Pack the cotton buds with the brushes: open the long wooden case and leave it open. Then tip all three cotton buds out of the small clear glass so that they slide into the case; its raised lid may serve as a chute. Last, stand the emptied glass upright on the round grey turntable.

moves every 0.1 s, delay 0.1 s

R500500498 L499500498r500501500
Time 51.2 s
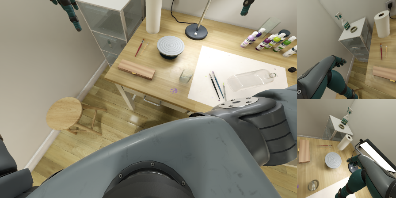C568 R562538349500600500462500593096t515488623i521606624m504606625r487607622l472604602e603523278 L442544341500600500538500407096t515512623i521394624m504394625r487393622l472396602e414528272

R501503497500501501500t500505501i500495501m500495500r500495500l500497502 L500503500501501500500t500494501i500506501m500506500r500506500l500504502
R501507497500501503500 L502508503503502500500t500489501i500511501m500512500r500512500l500509504
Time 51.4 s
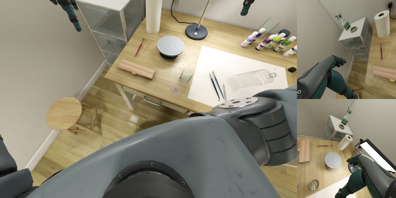C568 R562539348500600500462500593096t515488623i521605624m504606625r487606622l472604602e603523278 L442545341500600500538500407096t515512623i521395624m504394625r487394622l472396602e414528272

R501510496500502505500t500504501i500495501m500495500r500495500l500497502 L503512505504502500500t500489501i500512501m500512500r500512500
R501512495499502505500t500504500i500496500m500495500r500495500l500496502e498544520 L503515505504502501500t500488500i500512500m500512500r500512500
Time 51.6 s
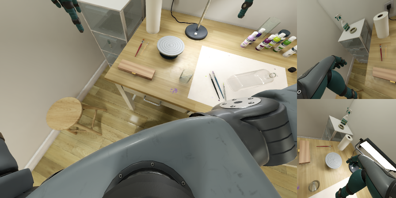C568 R563540348497600500463499593094t515493624i521601625m504602625r488602622l472602604e603527279 L443547342500600502536502407085t515504624i521404626m504403625r487402622l472402605e414529272

R501513495499502505500t500506501m500499500e488560534 L504515505505503501500t500488500i500511500m500512500r500512500l501505503
R502515496499503505500t500515502i500494501m500497500r500498500e481555533 L504516505505504500500t500488500i500511500m500512500r500512500l501510503
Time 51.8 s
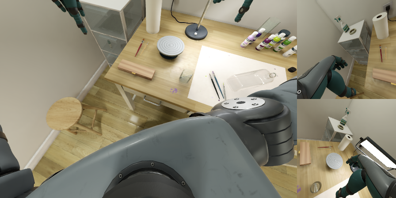C568 R563543348492600499465498594088t515495624i521598626m504599625r488599622l472599605e603536283 L444550344499600506534506406071t515497624i521411626m504410625r488410622l472405606e413532272

R501516495499503506500t500504500i500499500 L506519506506504501500t500488500i500511500m500512500r500512500l500515503
R504525491498504510500t500497499i500501500 L512530506510506501500t500499500i500502500m500503500r500505500l500510501
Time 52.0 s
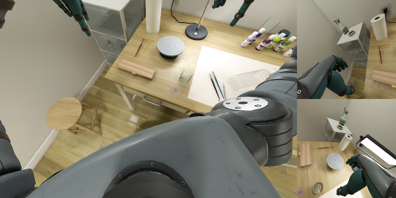C568 R563546347488599499467497595079t515503626i521595626m504598625r488598622l472598606e599550290 L445554346499600509532509406056t515489624i521418626m504418625r488418622l473412609e412535271

R507534489498507515500e487552493 L519542505514509502500t500492499i500504499m500502499r500505500l500507500
R509539490498508517500e490550481 L523548501515510502500t500499500i500504500m500503500l500501500
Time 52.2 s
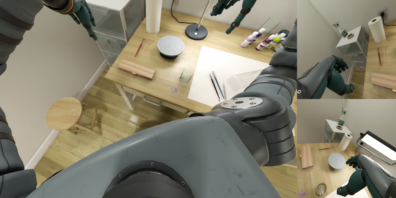C568 R564553345478598498471495596082t515499625i521596626m504597625r488598622l472598606e595560292 L448562348498598518526518405051t515487624i521420626m504421625r488422622l472419609e411540270

R509539490498508516500t500498500e491544474 L526547496516510502500t500496500i500505500m500505500r500503500l500503500
R508538489497507516500e491538470 L527546491515510502500t500500501i500500501m500501500
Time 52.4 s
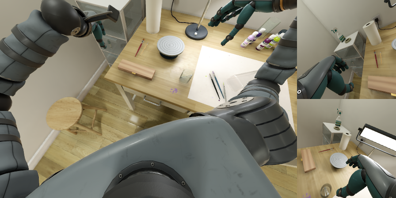C568 R565561343465594499479493597085t515497624i521597626m504597625r488598622l472598606e593571288 L454572348498596529519529406045t515484624i521424625m504423625r488424622l472420609e409548268

R508537489497507517500e492533466 L527546488515510501500t501486498i500506499m500502499
R507537490498508517500e491529463 L526546487515509501500t500498500i500501500m500501500l500501500
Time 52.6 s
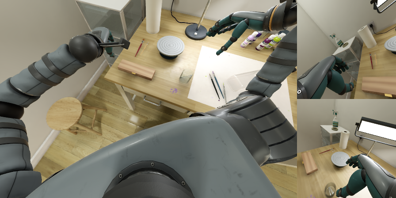C568 R567570341454589499485493599086t515496624i521597626m504597625r488598622l472598606e591580282 L460582347500592540511540409043t515483625i521424626m504424625r488425622l472422609e408556266

R507537490498508516500e486528466 L525546486514509502500t500494499i500505499m500503500
R506538490498508516500 L523545486513508502500t499505501i500498501m500501501
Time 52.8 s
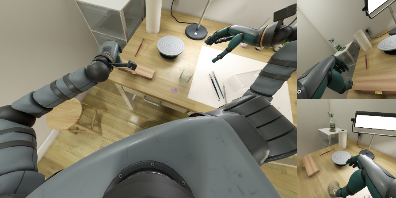C568 R568578339442582501492493599086t515496624i521597626m504597625r488598622l472598606e588587273 L466593345502587550504550413036t516477624i521427625m504425625r488425622l472423609e408565263

R504539491498508517500 L519544488512508502500i500498500
R502540491498507517500 L514541493511507501500e510528485
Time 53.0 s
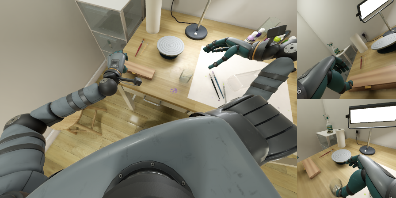C568 R569586338432574504499494600086t515496624i521597626m504597625r488598622l472598606e584594267 L471603342504582557498558418036t515478624i521427626m504426625r488425622l472423609e410574259

R500539492498507516500 L509536497509505501500
R497536494498507514500 L505526499506504501500
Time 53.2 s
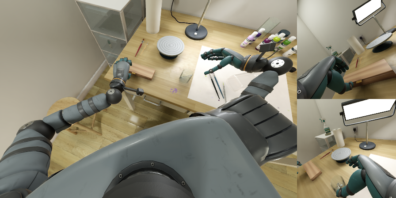C568 R569595336424564507505496600086t515496624i521597626m504597625r488598622l472598606e578599262 L474611341507577563494564423039t515480625i521426625m504426626r488425622l472423609e412580255

R495531495498506512500 L502515500
R495523496499504509500 L500506501502501500500
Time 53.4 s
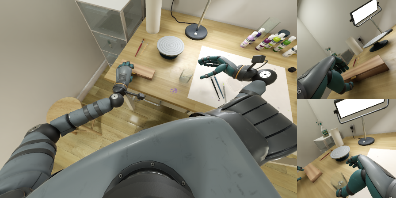C568 R568602335418556510511498599086t515496624i521597626m504597625r488598622l472598606e572603258 L475616341508575566491566425040t515481625i521426625m504426626r488425622l472423609e414584253

R496514498499502505500
R497506499
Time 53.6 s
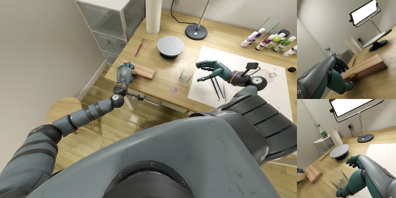C568 R567607335415551512513500599086t515496624i521597626m504597625r488598622l472598606e568604256 L475618342508574566491567426040t515481625i521426625m504426626r488425622l472423609e415585253

R499501499500500500500
hold
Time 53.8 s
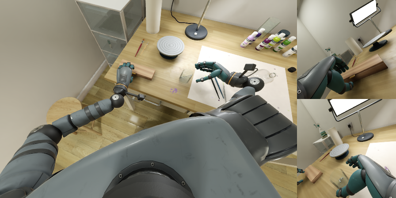C568 R567608335414550512514500599086t515496624i521597626m504597625r488598622l472598606e567605256 L475617342508574567491567426040t515481625i521426625m504426626r488425622l472423609e415585253

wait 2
R499499499
R499498498 L499499498
hold
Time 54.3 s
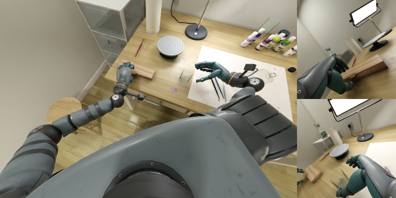C568 R567608335414550512514500599086t515496624i521597626m504597625r488598622l472598606e567605256 L475617342508574567491567426040t515481625i521426625m504426626r488425622l472423609e415585253

L499499498
hold
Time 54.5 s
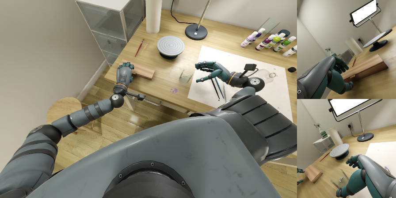C568 R567607335414550512514500599086t515496624i521597626m504597625r488598622l472598606e567605256 L475617342508574567491567426040t515481625i521426625m504426626r488425622l472423609e415585253

hold
L500500500
L501503504
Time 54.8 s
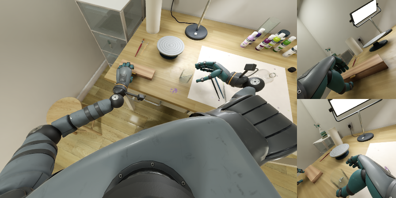C568 R567607335414550512514500599086t515496624i521597626m504597625r488598622l472598606e567605256 L475617341508574566491567426040t515481625i521426625m504426626r488425622l472423609e415585252

L502505508
L502505509
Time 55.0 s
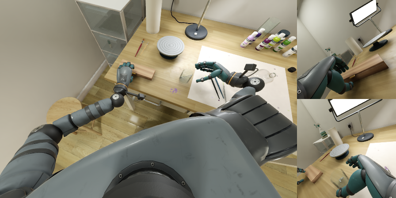C568 R567607335414550512514500599086t515496624i521597626m504597625r488598622l472598606e567605256 L476618343508574566491567426040t515481625i521426625m504426626r488425622l472423609e415585253

L503504509
L502502508
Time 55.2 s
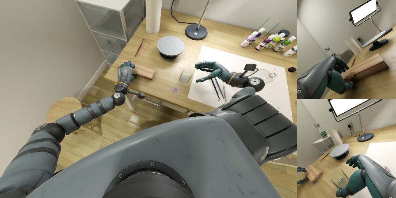C568 R567607335414550512514500599086t515496624i521597626m504597625r488598622l472598606e567605256 L476619345508574566491567426040t515481625i521426625m504426626r488425622l472423609e417586254

L502500505
L501496502
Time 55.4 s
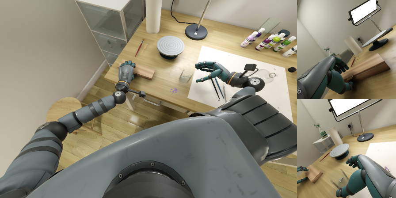C568 R567607335414550512514500599086t515496624i521597626m504597625r488598622l472598606e567605256 L477620347508574566491567426040t515481625i521426625m504426626r488425622l472423609e418586255

L500492500
L500487500
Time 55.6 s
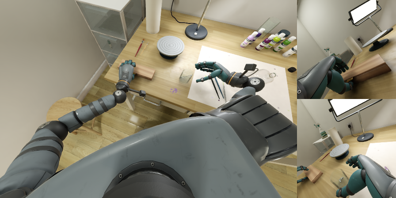C568 R567607335414550512514500599086t515496624i521597626m504597625r488598622l472598606e567605256 L477619348508574567491567426040t515481625i521426625m504426626r488425622l472423609e419586256

L500483502e496490508
L502479506
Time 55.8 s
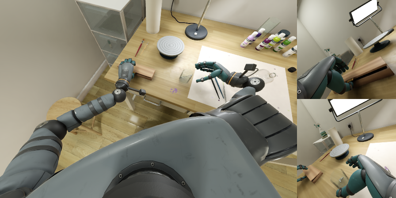C568 R567607335414550512514500599086t515496624i521597626m504597625r488598622l472598606e567605256 L477616348508574567491567426040t515481625i521426625m504426626r488425622l472423609e418585257

L504476510
L506476514
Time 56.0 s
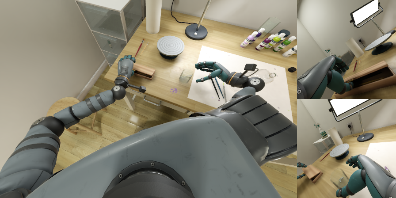C568 R567607335414550512514500599086t515496624i521597626m504597625r488598622l472598606e567605256 L478611350508574567491567426040t515481625i521426625m504426626r488425622l472423609e418582259

L507477517
L508480520
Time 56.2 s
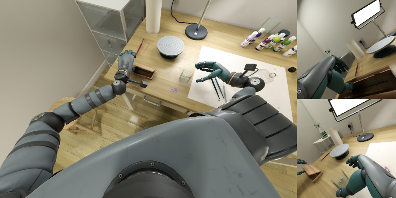C568 R567607335414550512514500599086t515496624i521597626m504597625r488598622l472598606e567605256 L479606353508574566491567426040t515481625i521426625m504426626r488425622l472423609e418580262

L509483521
L508488519e513489517
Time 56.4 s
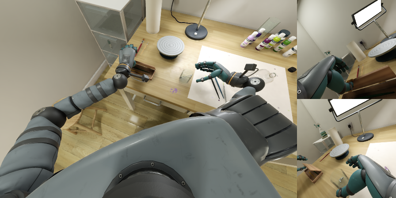C568 R567607335414550512514500599086t515496624i521597626m504597625r488598622l472598606e567605256 L481602358508574566491567426040t515481625i521426625m504426626r488425622l472423609e421578266

L507493517
L505496514
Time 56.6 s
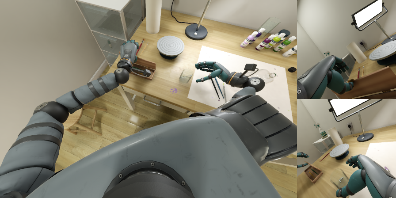C568 R567607335414550512514500599086t515496624i521597626m504597625r488598622l472598606e567605256 L483600363508574566491567426040t515481625i521425625m504426626r488425622l472423609e423575269

L504498510
hold
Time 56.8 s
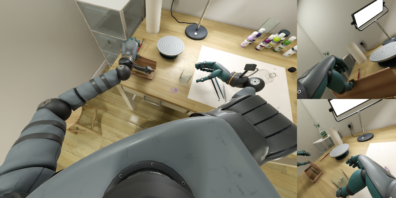C568 R567607334414550512514500599086t515496624i521597626m504597625r488598622l472598606e567605256 L484599366508574566491567426040t515481625i521425625m504426626r488425622l472423609e426574272

L500499500
hold
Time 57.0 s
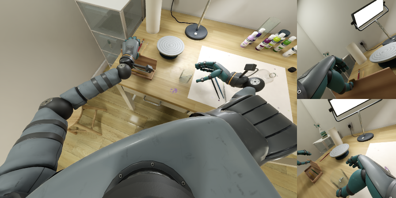C568 R567607334414550512514500599086t515496624i521597626m504597625r488598622l472598606e567605256 L485599366508574566491567426040t515481625i521425625m504426626r488425622l472423609e427574272

hold
R495503500 L498495497
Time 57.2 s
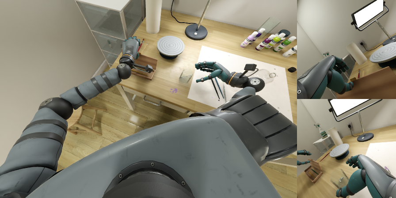C568 R567607334414550512514500599086t515496624i521597626m504597625r488598622l472598606e567605256 L485599367508574567491567426040t515481625i521425625m504426626r488425622l472423609e427574272

R490507500 L496489494
R484510500 L491479490
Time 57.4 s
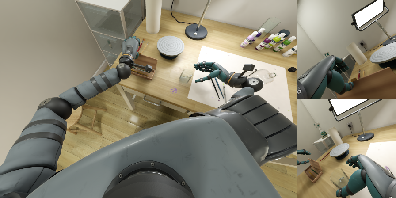C568 R565608335414550512514500599086t515496624i521597626m504597625r488598622l472598606e566605255 L484598366508574567491567426040t515481625i521425625m504426626r488425622l472423609e426574272

R482512501 L485470486
R482512501 L476464484e473477493
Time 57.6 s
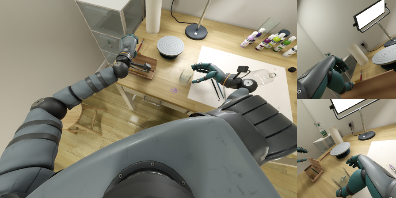C568 R562611335414550511513500599086t515496624i521597626m504597625r488598622l472598606e564606255 L482593364508574567491567426040t515481625i521425625m504426626r488425622l472423609e423572272

R484510501t500502500i500498500m500497500r500497500l500501500 L470462484e469472490
R488508501i500499500m500499500r500496500l501497501 L466463485
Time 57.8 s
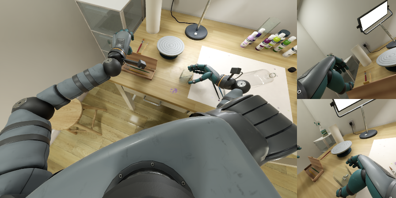C568 R558614335414550511513500599086t515496624i521597626m504597625r488598622l472598606e561607254 L476585360508574567491567426040t515481625i521425625m504426626r488425622l472423609e417568270

R491505500t500509501i500497500m500498500r500494500l501495502 L464464486
R494502499t500504500i500497500m500496500r500497500l500498501 L463465487
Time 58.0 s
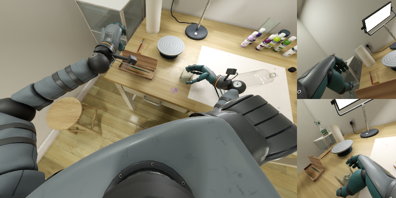C568 R556615336414550512513500599082t515498625i521596626m504595625r488595622l473595607e559607254 L469576357508574567491567426040t515481625i521425625m504426626r488425622l472423609e411561267

R497501499t500507500i500492500m500490500r500493500l499498501 L462467487
Rt500508499i500489500m500488500r500488500l499493501 L465471489e479476477
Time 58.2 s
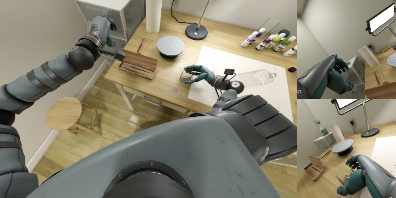C568 R555616336414550512514500599075t515503625i521593626m504593625r488592622l473593608e558608253 L460569355508574567491567426040t515481625i521425625m504426626r488425622l472423609e404556262

Rt500509500i500490500m500488500r500488500l500488501 L470476491e484479480
Rt500510500i500490500m500495500r500495500l500494500 L478483494e490485486
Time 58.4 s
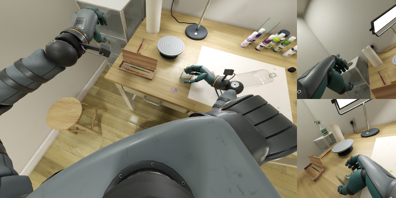C568 R555616336414550512514500599061t515508625i521585626m504584625r488584622l472587609e558608253 L453563353508574567491567426040t515481625i521425625m504426626r488425622l472423609e400551256

Rt500499500i500496500r500496500l500496500 L486490496
Rt500499500i500500499r500497500l500497500 L493495498
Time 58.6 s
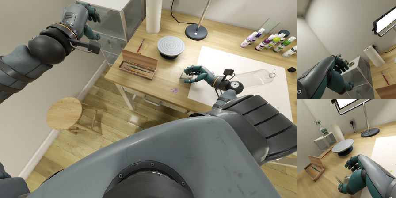C568 R555616336414550512514500599056t515511625i521581626m504582625r488581622l472583609e558608253 L449560352508574567491567426040t515481625i521425625m504426626r488425622l472423609e397548253

Rt500508499i500497499m500496499r500496500l500496500
Rt501518498i500492499m500495499l500497500
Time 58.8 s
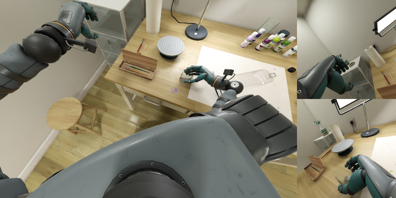C568 R555616336414550512514500599057t515509625i521580625m504582625r488579622l472580609e558608253 L448559352508574566491567426040t515481625i521425625m504426626r488425622l472423609e396547252

Rt501524497i500489499m500493499r500497499
Rt501522497i500489499r500496499
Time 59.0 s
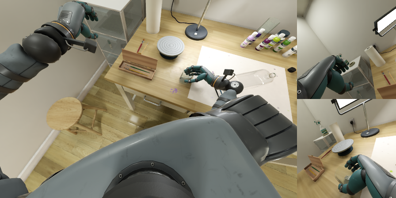C568 R555616336414550512514500599054t516512624i521579625m504581625r488579622l472579609e558608253 L448559352508574566491567426040t515481625i521425625m504426626r488425622l472423609e396547252

Rt501523496i500486498m500490498l500497500
L500500498
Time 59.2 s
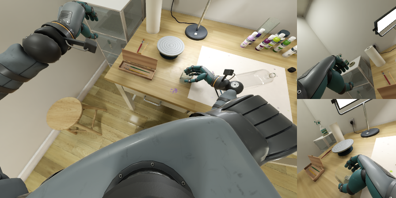C568 R555616336414550512514500599053t516512624i521579625m504581625r487578621l472577609e558608253 L448559352508574567491567426040t515481625i521425625m504426626r488425622l472423609e396547252

Rt500523496
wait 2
R498494502
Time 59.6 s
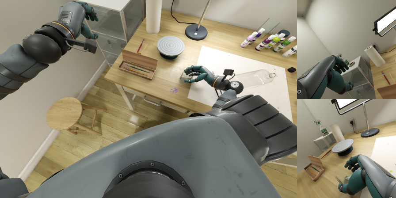C568 R555616336414550512514500599053t516512624i521579625m504580625r487578621l472576609e558608253 L448559352508574567491567426040t515481625i521425625m504426626r488425622l472423609e396547252

R495488506500501499500
R488479511501502496500
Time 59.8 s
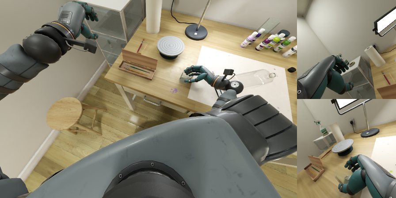C568 R554615337414550512514500599053t516512624i521579625m504580625r487578621l472575609e558608254 L448559352508574567491567426040t515481625i521425625m504426626r488425622l472423609e396547252

R480473513500503492500e507499503
R471474512500504487500e514497498
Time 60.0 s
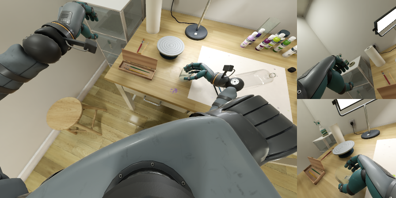C568 R552611339416552513515500599053t516512624i521579625m504580625r487578621l472575609e558608255 L448560352508574566491567426040t515481625i521425625m504426626r488425622l472423609e396547252

R464478508500505484500e509498500
R463482504500506483500
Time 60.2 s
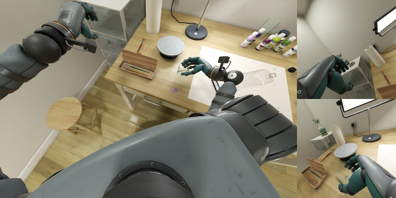C568 R546606342422560515518499598053t516512624i521579625m504580625r487578621l472575609e561607254 L448559352508574566491567426040t515481625i521425625m504426626r488425622l472423609e396547252

R465486502500507483500
R467490501500507483500e498500515
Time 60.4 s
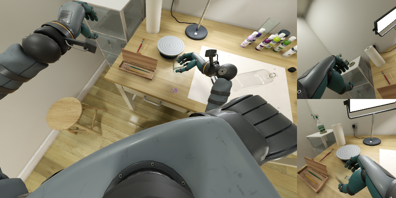C568 R538602344431570518522496598053t516512624i521579625m504580625r487578621l472575609e561607255 L448559352508574567491567426040t515481625i521425625m504426626r488425622l472423609e396547252

R468492500500506482500e500499519
R469494498500505482500e492500524
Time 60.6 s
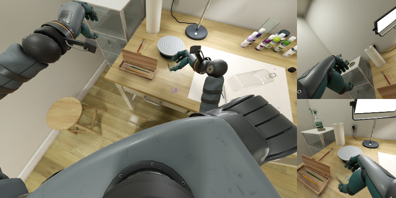C568 R531601344442579521526493596053t516512624i521579625m504580625r487578621l472575609e560607258 L448559352508574567491567426040t515481625i521425625m504426626r488425622l472423609e397547252

R470496498500505482500
R470498498500506482500
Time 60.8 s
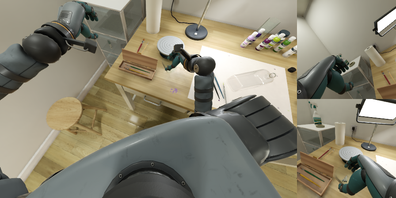C568 R525600344454586523529490595053t516512624i521579625m504580625r487578621l472575609e558607263 L448559352508574567491567426040t515481625i521425625m504426626r488425622l472423609e396547252

R471499497500505482500
R471501497499505482500
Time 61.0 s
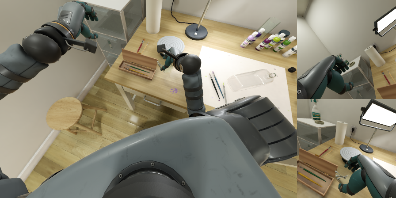C568 R519599344467591525531485594053t516512624i521579625m504580625r487578621l472575609e554607269 L448559351508574567491567426040t515481625i521425625m504426626r488425622l472423609e396547252

R472502498499505482500
R472503498499504482500
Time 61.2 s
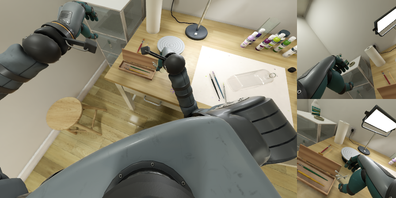C568 R513600343481595525533482593053t516512624i521579625m504580625r487578621l472575609e548606275 L448559351508574567491567426040t515481625i521425625m504426626r488425622l472423609e397547252

R473505499499504482500t499524496i499487498m501492499
R475508500500504482500e469493512
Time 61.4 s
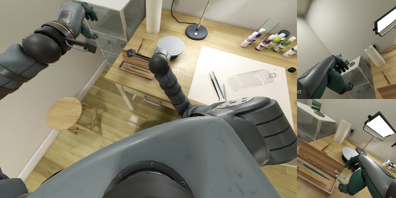C568 R508601343495597525533478592053t516512624i521579625m504580625r487578621l472575609e542605280 L448559351508574567491567426040t515481625i521425625m504426626r488425622l472423609e397547251

R477510502500504482500
R481510503499503484500
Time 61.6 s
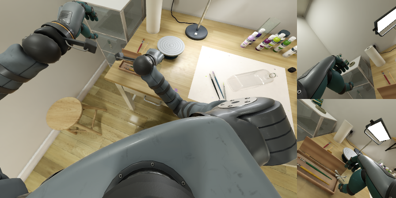C568 R502602343510596525533473591053t515512624i521579625m504581625r487578621l472575609e536604282 L448559351508574567491567426040t515481625i521425625m504426626r488425622l472423609e397547251

R486510504499503487500
R491509504499502491500
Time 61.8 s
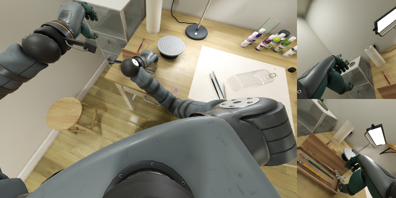C568 R498605344523594524532470590053t515512624i521579625m504581625r487578621l472575609e531602284 L448559351508574567491567426040t515481625i521425625m504426626r488425622l472423609e397547251

R494506504500501494500t499523496i500488498r501496500
R498503502
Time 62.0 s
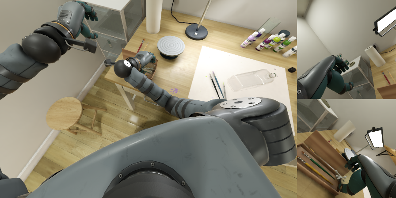C568 R496607345531592522531468589053t515512624i521579625m505581625r487578621l472575609e528601285 L448559351508574567491567426040t515481625i521425625m504426626r488425622l472423609e397547251

R500501500
R501500499500500500500
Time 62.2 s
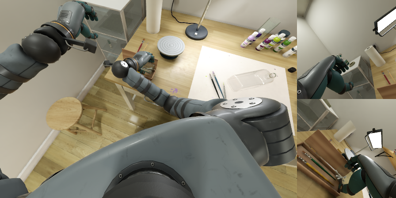C568 R496608346533591523531467589053t515512624i521578625m505581625r488578622l472575609e527600286 L448559351508574567491567426040t515481625i521425625m504426626r488425622l472423609e397547251

hold
hold
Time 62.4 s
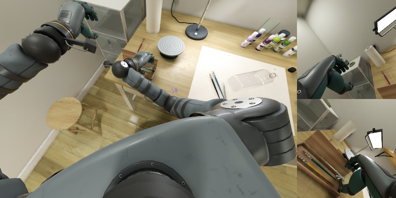C568 R496608346533591523531467589053t515512624i521578625m505581625r488578622l472575609e527600286 L448559351508574567491567426040t515481625i521425625m504426626r488425622l472423609e397547251

R500500500499500497500
R500501500498500494500t501523497
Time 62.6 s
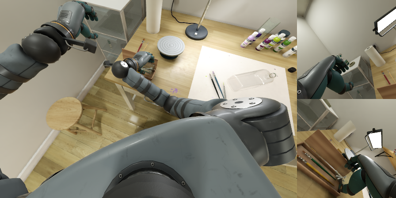C568 R496608346534591523531467589053t515512624i521578625m505581625r488578622l472575609e527600286 L448559351508574567491567426040t515481625i521425625m504426626r488425622l472423609e397547251

R500502500498500491500
R500503500498500489500
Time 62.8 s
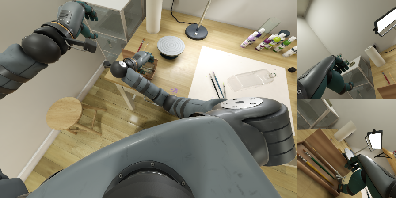C568 R496608346538590521529467590053t515512624i521578625m505581625r488578622l472575609e526600286 L448559351508574567491567426040t515481625i521425625m504426626r488425622l472423609e397547251

R500504500497501486500
R499504500496501484500e486493503
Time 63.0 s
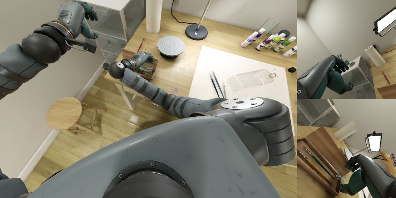C568 R496609346545587520526466590053t515512624i521578625m505580625r488578622l472575609e524599287 L448559351508574567491567426040t515481625i521425625m504426626r488425622l472423609e397547251

R499504501496500483500e485493501
R499504501495500482500e485493501
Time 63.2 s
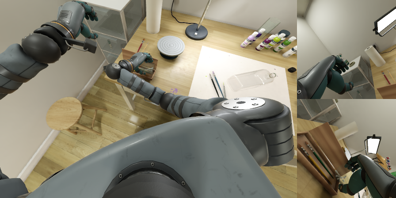C568 R496610346556581517523465591053t515512624i521578625m505580625r488578622l472575609e522598288 L448559351508574567491567426040t515481625i521425625m504426626r488425622l472423609e397547251

R499504501496500483500t500522497i499489499m499492499e485493502
R498504500496500484500e486492502
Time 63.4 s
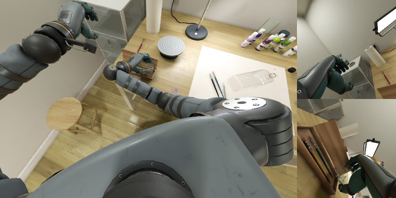C568 R496610346567573514518466592053t515512624i521578625m505580625r488578622l472575609e519596288 L448559351508574567491567426040t515481625i521425625m504426626r488425622l472423609e397547251

R497503501496500485500e486491502
R497502501497500486500t500521497
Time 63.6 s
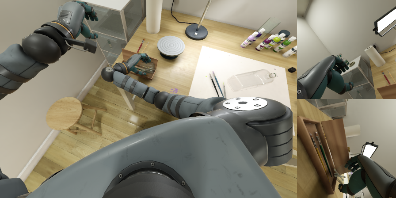C568 R496611347575565512514467593053t515512624i521578625m504580626r488578622l472575609e516595288 L448559351508574567491567426040t515481625i521425625m504426626r488425622l472423609e397547251

R498502500497499487500
R499501500497499487500
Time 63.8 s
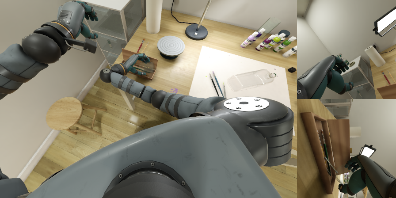C568 R495611347582556510511468594053t515511624i521578625m504580626r488578622l472575609e513593289 L448559351508574567491567426040t515481625i521425625m504426626r488425622l472423609e397547251

R500500499497500487500
R503499498497500488500
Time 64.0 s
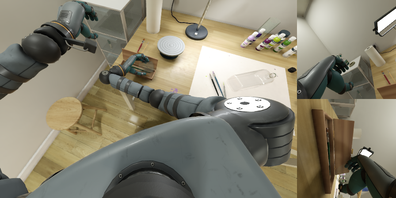C568 R495611347587548509507469595053t515511624i521578625m504580626r488578622l472575609e511591289 L448559351508574567491567426040t515481625i521425625m504426626r488425622l472423609e397547251

R509496496498500491500e500502496
R514492494499500494500t499520497i500490498m501493498e507509493
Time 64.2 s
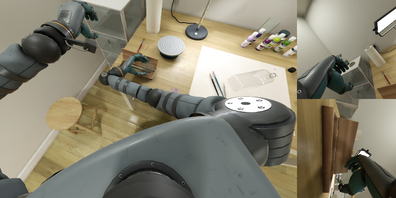C568 R495611347592539508504471596053t516511624i521578625m504580626r488578622l472575609e509590289 L448559351508574567491567426040t515481625i521425625m504426626r488425622l472423609e397547251

R514492494499500497500e509510493
R512492495e508508495 L502500499
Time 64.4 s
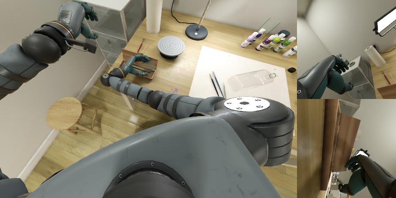C568 R498610345593535508502472596053t515511624i521578625m504580626r488578622l472575609e511593287 L448559351508574567491567426040t515481625i521425625m504426626r488425622l472423609e397547251

R508495497
Rt499522497i500490499
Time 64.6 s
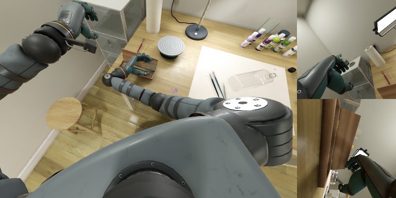C568 R500608345594534508502472596053t515511624i521578625m504580625r488578622l472575609e513595286 L448559351508574567491567426040t515481625i521425625m504426626r488425622l472423609e397547251

hold
hold
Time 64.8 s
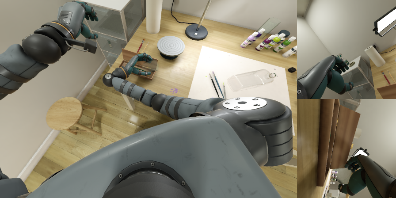C568 R501608344594534508502472596053t515511624i521578625m504580625r488578622l472575609e514595286 L448559351508574567491567426040t515481625i521425625m504426626r488425622l472423609e397547251

hold
hold
hold
R502500499
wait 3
R502496499501499502500
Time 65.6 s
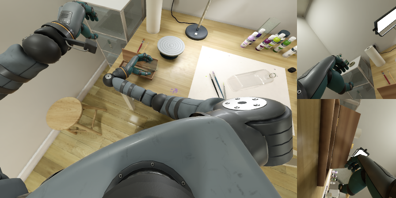C568 R501608344594534508502472596053t515511624i521578625m504580625r488578622l472575609e514595286 L448559351508574567491567426040t515481625i521425625m504426626r488425622l472423609e397547251

R502492499501499505500
R502489498502498509500
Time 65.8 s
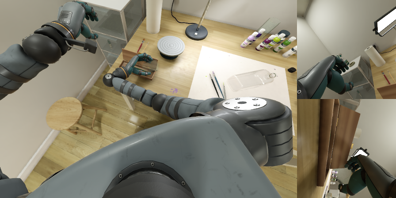C568 R501607344593535508502471596053t515511624i521578625m504580625r488578622l472575609e514596286 L448559351508574567491567426040t515481625i521425625m504426626r488425622l472423609e397547251

R503487499502497511500
R504484501503497514500
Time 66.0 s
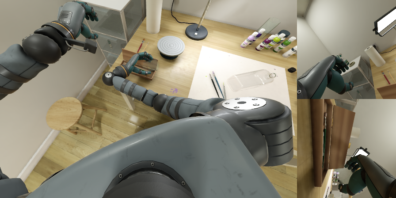C568 R501605344591541510503470595053t515511624i521578625m504580625r488578622l472575609e516596285 L448559351508574567491567426040t515481625i521425625m504426626r488425622l472423609e397547251

R506482503503496517500e513502507
R508482504503495518500e516501510
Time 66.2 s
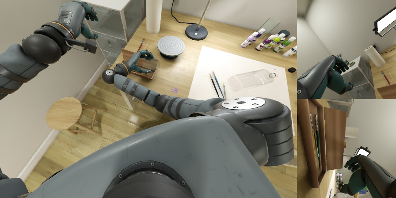C568 R501602345586550513503469595053t515511624i521578625m504580625r488578622l472575609e518597285 L448559351508574567491567426040t515481625i521425625m504426626r488425622l472423609e397547251

R510483506503495517500e515501508
R510485508503496517500e511503502
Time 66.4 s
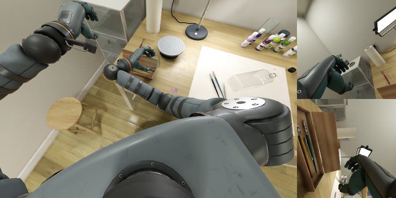C568 R502599346577561518504467594053t515511624i521578625m504580625r488578622l472575609e522598287 L448559351508574567491567426040t515481625i521425625m504426626r488425622l472423609e397547251

R511486510502496518500e508504499
R513487512502495518500
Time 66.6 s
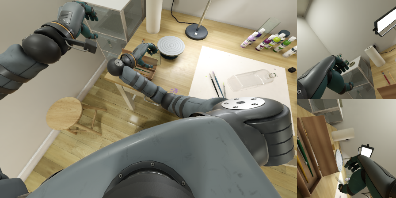C568 R504596348568570522505466594053t515511624i521578625m504580625r488578622l472575609e524598288 L448559351508574567491567426040t515481625i521425625m504426626r488425622l472423609e397547251

R514488513502495518500
R515489514501495518500
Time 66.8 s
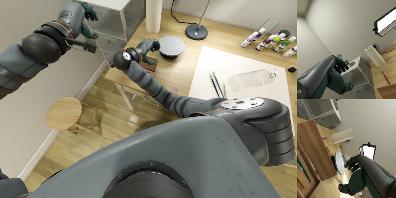C568 R506593351556579525507466594053t515511624i521578625m504580625r488578622l472575609e526599288 L448559351508574567491567426040t515481625i521425625m504426626r488425622l472423609e397547251

R516490515501495518500e515499506
R516492516500495518500e516499507
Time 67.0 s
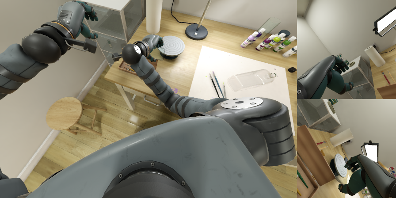C568 R509591354544586527508466594053t515511624i521578625m504580625r488578622l472575609e529600288 L448559351508574567491567426040t515481625i521425625m504426626r488425622l472423609e397547251

R517493517500495518500e514499505
R517494518500495518500e519498508
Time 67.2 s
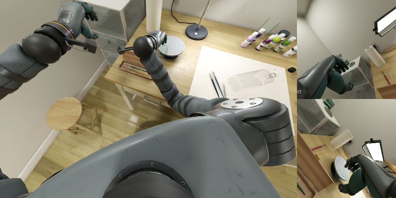C568 R511590358530591529509467594053t515511624i521578625m504580625r488578622l472575609e532599290 L448559351508574567491567426040t515481625i521425625m504426626r488425622l472423609e397547251

R517495518500495518500e527495511
R517495519499495518500t501522497i499489499e527495510
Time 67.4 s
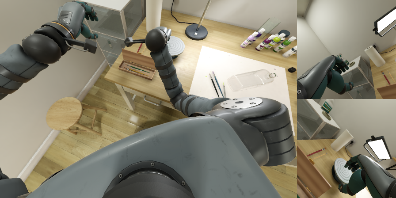C568 R515589362516594529510469595053t515511624i521578625m504580625r488578622l472575609e536599291 L448559351508574567491567426040t515481625i521425625m504426626r488425622l472423609e397547251

R518496519499495518500e519496507
R518498520498494518500e511497504
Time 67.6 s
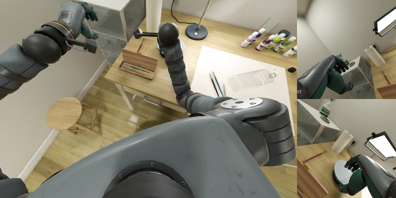C568 R518588366502596529510471595053t515511624i521578625m504580625r488578622l472575609e542598293 L448559351508574567491567426040t515481625i521425625m504426626r488425622l472423609e397547251

R517499520498494518500e508496504
R517500520498495518500
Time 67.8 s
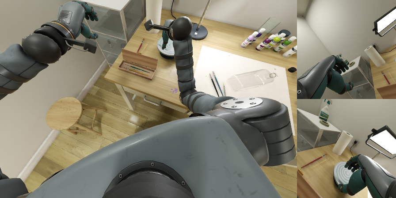C568 R521588371488595527510474596053t516511624i521578625m504580625r488578622l472575609e545597294 L448559351508574567491567426040t515481625i521425625m504426626r488425622l472423609e396547251

R517501520497495517500
R517502519497495517500
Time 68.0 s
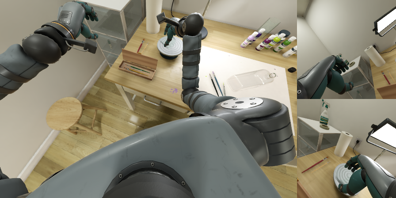C568 R524588376473593525509477597053t516511624i521578625m504580625r488578622l472575609e547596295 L448559351508574567491567426040t515481625i521425625m504426626r488425622l472423609e397547251

R517504519497495518500
R516505519496495518500
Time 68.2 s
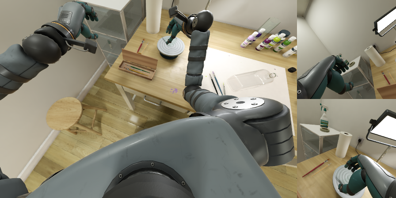C568 R527588380461590521508481598053t516511624i521578625m504580625r488578622l472575609e548595297 L448559351508574567491567426040t515481625i521425625m504426626r488425622l472423609e396547251

R515506518496495517500
R514508517496495517500
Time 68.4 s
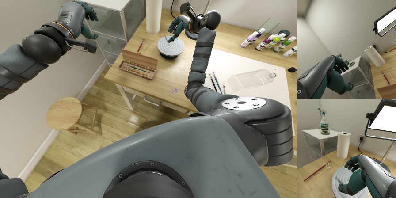C568 R531590384447584516506485599053t516511624i521578625m504580625r488578622l472575609e550593299 L448559351508574567491567426040t515481625i521425625m504426626r488425622l472423609e396547251

R513510515495495517500
R512512513495495516500
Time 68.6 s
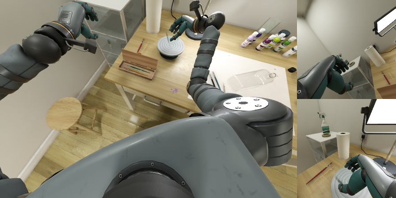C568 R533591388436576511504489599053t515511624i521578625m504580625r488578622l472575609e552590302 L448559351508574567491567426040t515481625i521425625m504426626r488425622l472423609e396547251

R510514511495495516500
R506514507495496514500
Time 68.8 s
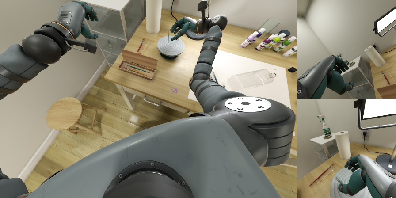C568 R536594391427568505501494600053t515511624i521578625m504580625r488578622l472575609e554586305 L448559351508574567491567426040t515481625i521425625m504426626r488425622l472423609e396547251

R503512503496497510500
R501511500498499506500
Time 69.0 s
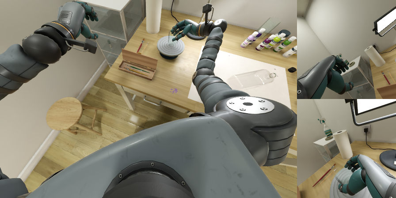C568 R537597393419559500498498600053t515511624i521578625m504580625r488578622l472575609e556582308 L448559351508574567491567426040t515481625i521425625m504426626r488425622l472423609e396547251

R499510498499500502500
R499508498
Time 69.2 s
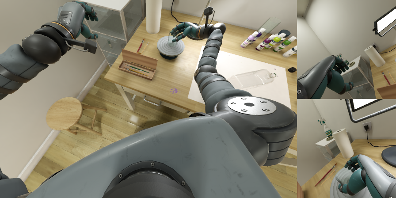C568 R537599394416555498497499600053t515511624i521578625m504580625r488578622l472575609e557580309 L448559351508574567491567426040t515481625i521425625m504426626r488425622l472423609e396547251

R499505498
hold
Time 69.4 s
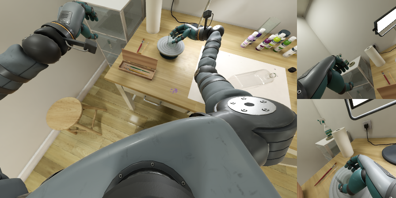C568 R537601394416554497497500600053t516511624i521578625m504580625r488578622l472575609e557580309 L448559351508574567491567426040t515481625i521425625m504426626r488425622l472423609e396547251

Rt499521497
hold
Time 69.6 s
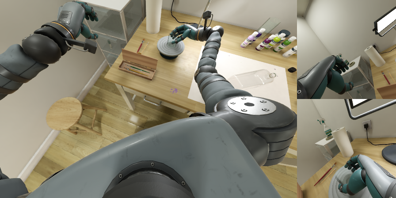C568 R537601394416554498497499600053t516511624i521578625m504580625r488578622l472575609e557580309 L448559351508574567491567426040t515481625i521425625m504426626r488425622l472423609e396547251

hold
R499500498499499500500t500511499i500495499m500496499r500498500
R500499498t501500500i500500501m500499500r500499500
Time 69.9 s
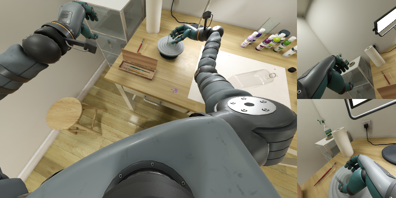C568 R537601394416554497497499600053t515511624i521578625m504580625r488578622l472575609e557580309 L448559351508574567491567426040t515481625i521425625m504426626r488425622l472423609e396547251

R500499498500500500500t500499500i500501500m500501500r500501500l500501500
Rt500499500i500502500m500502500r500502500l500502500
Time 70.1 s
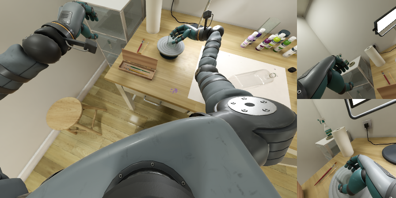C568 R537601394416554497496500600055t516509624i521579626m504581625r488578622l472575609e557579309 L448559351508574566491567426040t515481625i521425625m504426626r488425622l472423609e396547251

Rt500499500i500502500m500503500r500503500l500503500
Rt500498500i500503500m500503500r500503500l500504500
R503497499t500493500i500509500m500508500r500511500l500512500
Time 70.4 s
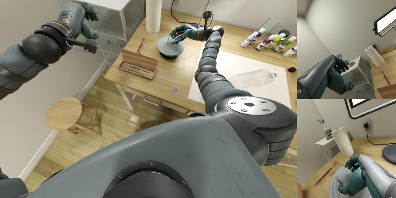C568 R537601394416554497496500600058t516509624i521581626m504582625r488580622l472577609e557580309 L448559351508574566491567426040t515481625i521425625m504426626r488425622l472423609e396547251

R508496499t499489500i500514500m500512500r500515500l500518497
R516492499t499487500i500515500m500514500r500515499l500517495
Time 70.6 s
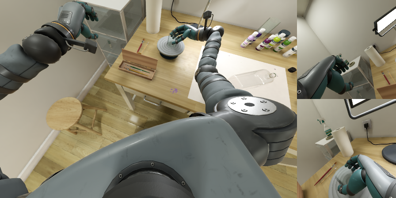C568 R538601394416554497496500600063t516506624i521584626m504586625r488584622l472583610e558579309 L448559351508574566491567426040t515481625i521425625m504426626r488425622l472423609e396547251

R522488499t500492500r500510499
R527482499t500497500
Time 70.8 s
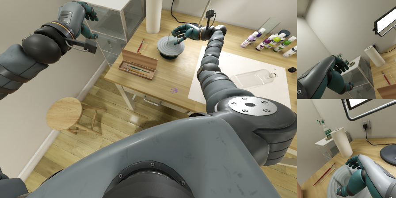C568 R541600394416554497496500600082t515498624i521595626m504595626r488595622l472595607e560577310 L448559351508574567491567426040t515481625i521425625m504426626r488425622l472423609e396547251

R529478499
R525476499
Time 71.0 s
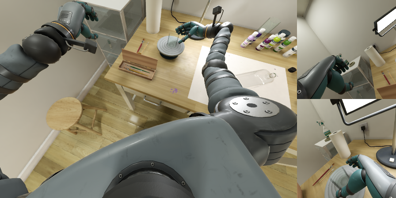C568 R547597394416554497496500600090t515494624i521599626m504599625r488599621l472599605e563573311 L448559351508574567491567426040t515481625i521425625m504426626r488425622l472423609e396547251

R519478498
R512483498
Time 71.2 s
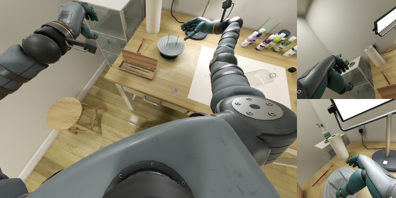C568 R553592394416554497496500600090t515494624i521599626m504599625r488600621l472600605e567567312 L448559351508574567491567426040t515481625i521425625m504426626r488425622l472423609e396547251

R507489498
hold
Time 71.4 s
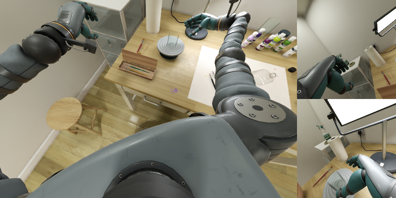C568 R556588395416554497496500600090t515494624i521599626m504599625r488600621l472600605e569563313 L448559351508574567491567426040t515481625i521425625m504426626r488425622l472423609e396547251

R499498497
hold
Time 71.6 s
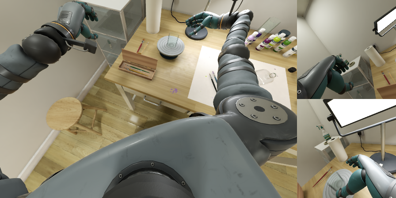C568 R557587395416554497496500600090t515494624i521599626m504599625r488600621l472600605e570561313 L448559351508574567491567426040t515481625i521425625m504426626r488425622l472423609e396547251

hold
hold
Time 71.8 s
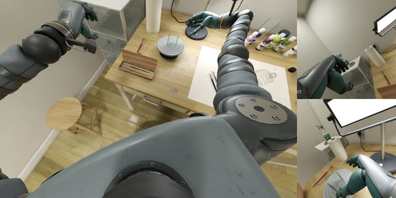C568 R557587395416554497496500600090t515494624i521599626m504599625r488600621l472600605e570561313 L448559351508574566491567426040t515481625i521425625m504426626r488425622l472423609e396547251

hold
hold
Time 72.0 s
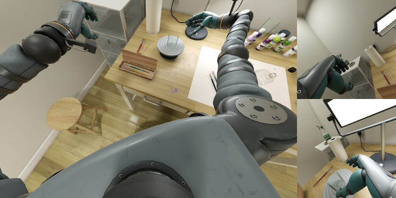C568 R557587395416554497496500600090t515494624i521599626m504599625r488600621l472600605e570561313 L448559351508574566491567426040t515481625i521425625m504426626r488425622l472423609e396547251

hold
hold
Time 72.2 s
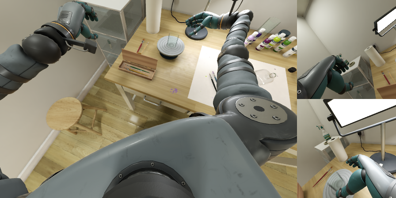C568 R557587395416554497496500600090t515494624i521599626m504599625r488600621l472600605e570561313 L448559351508574567491567426040t515481625i521425625m504426626r488425622l472423609e396547251

hold
hold
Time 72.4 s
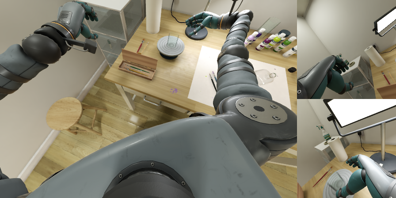C568 R557587395416554497496500600090t515494624i521599626m504599625r488600621l472600605e570562313 L448559351508574567491567426040t515481625i521425625m504426626r488425622l472423609e396547251

hold
hold
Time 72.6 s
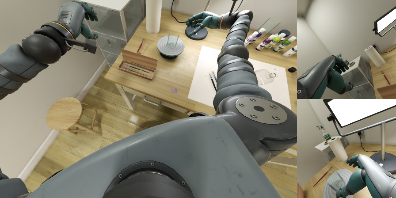C568 R557587395416554497496500600090t515494624i521599626m504599625r488600621l472600605e570562313 L448559351508574567491567426040t515481625i521425625m504426626r488425622l472423609e396547251

done
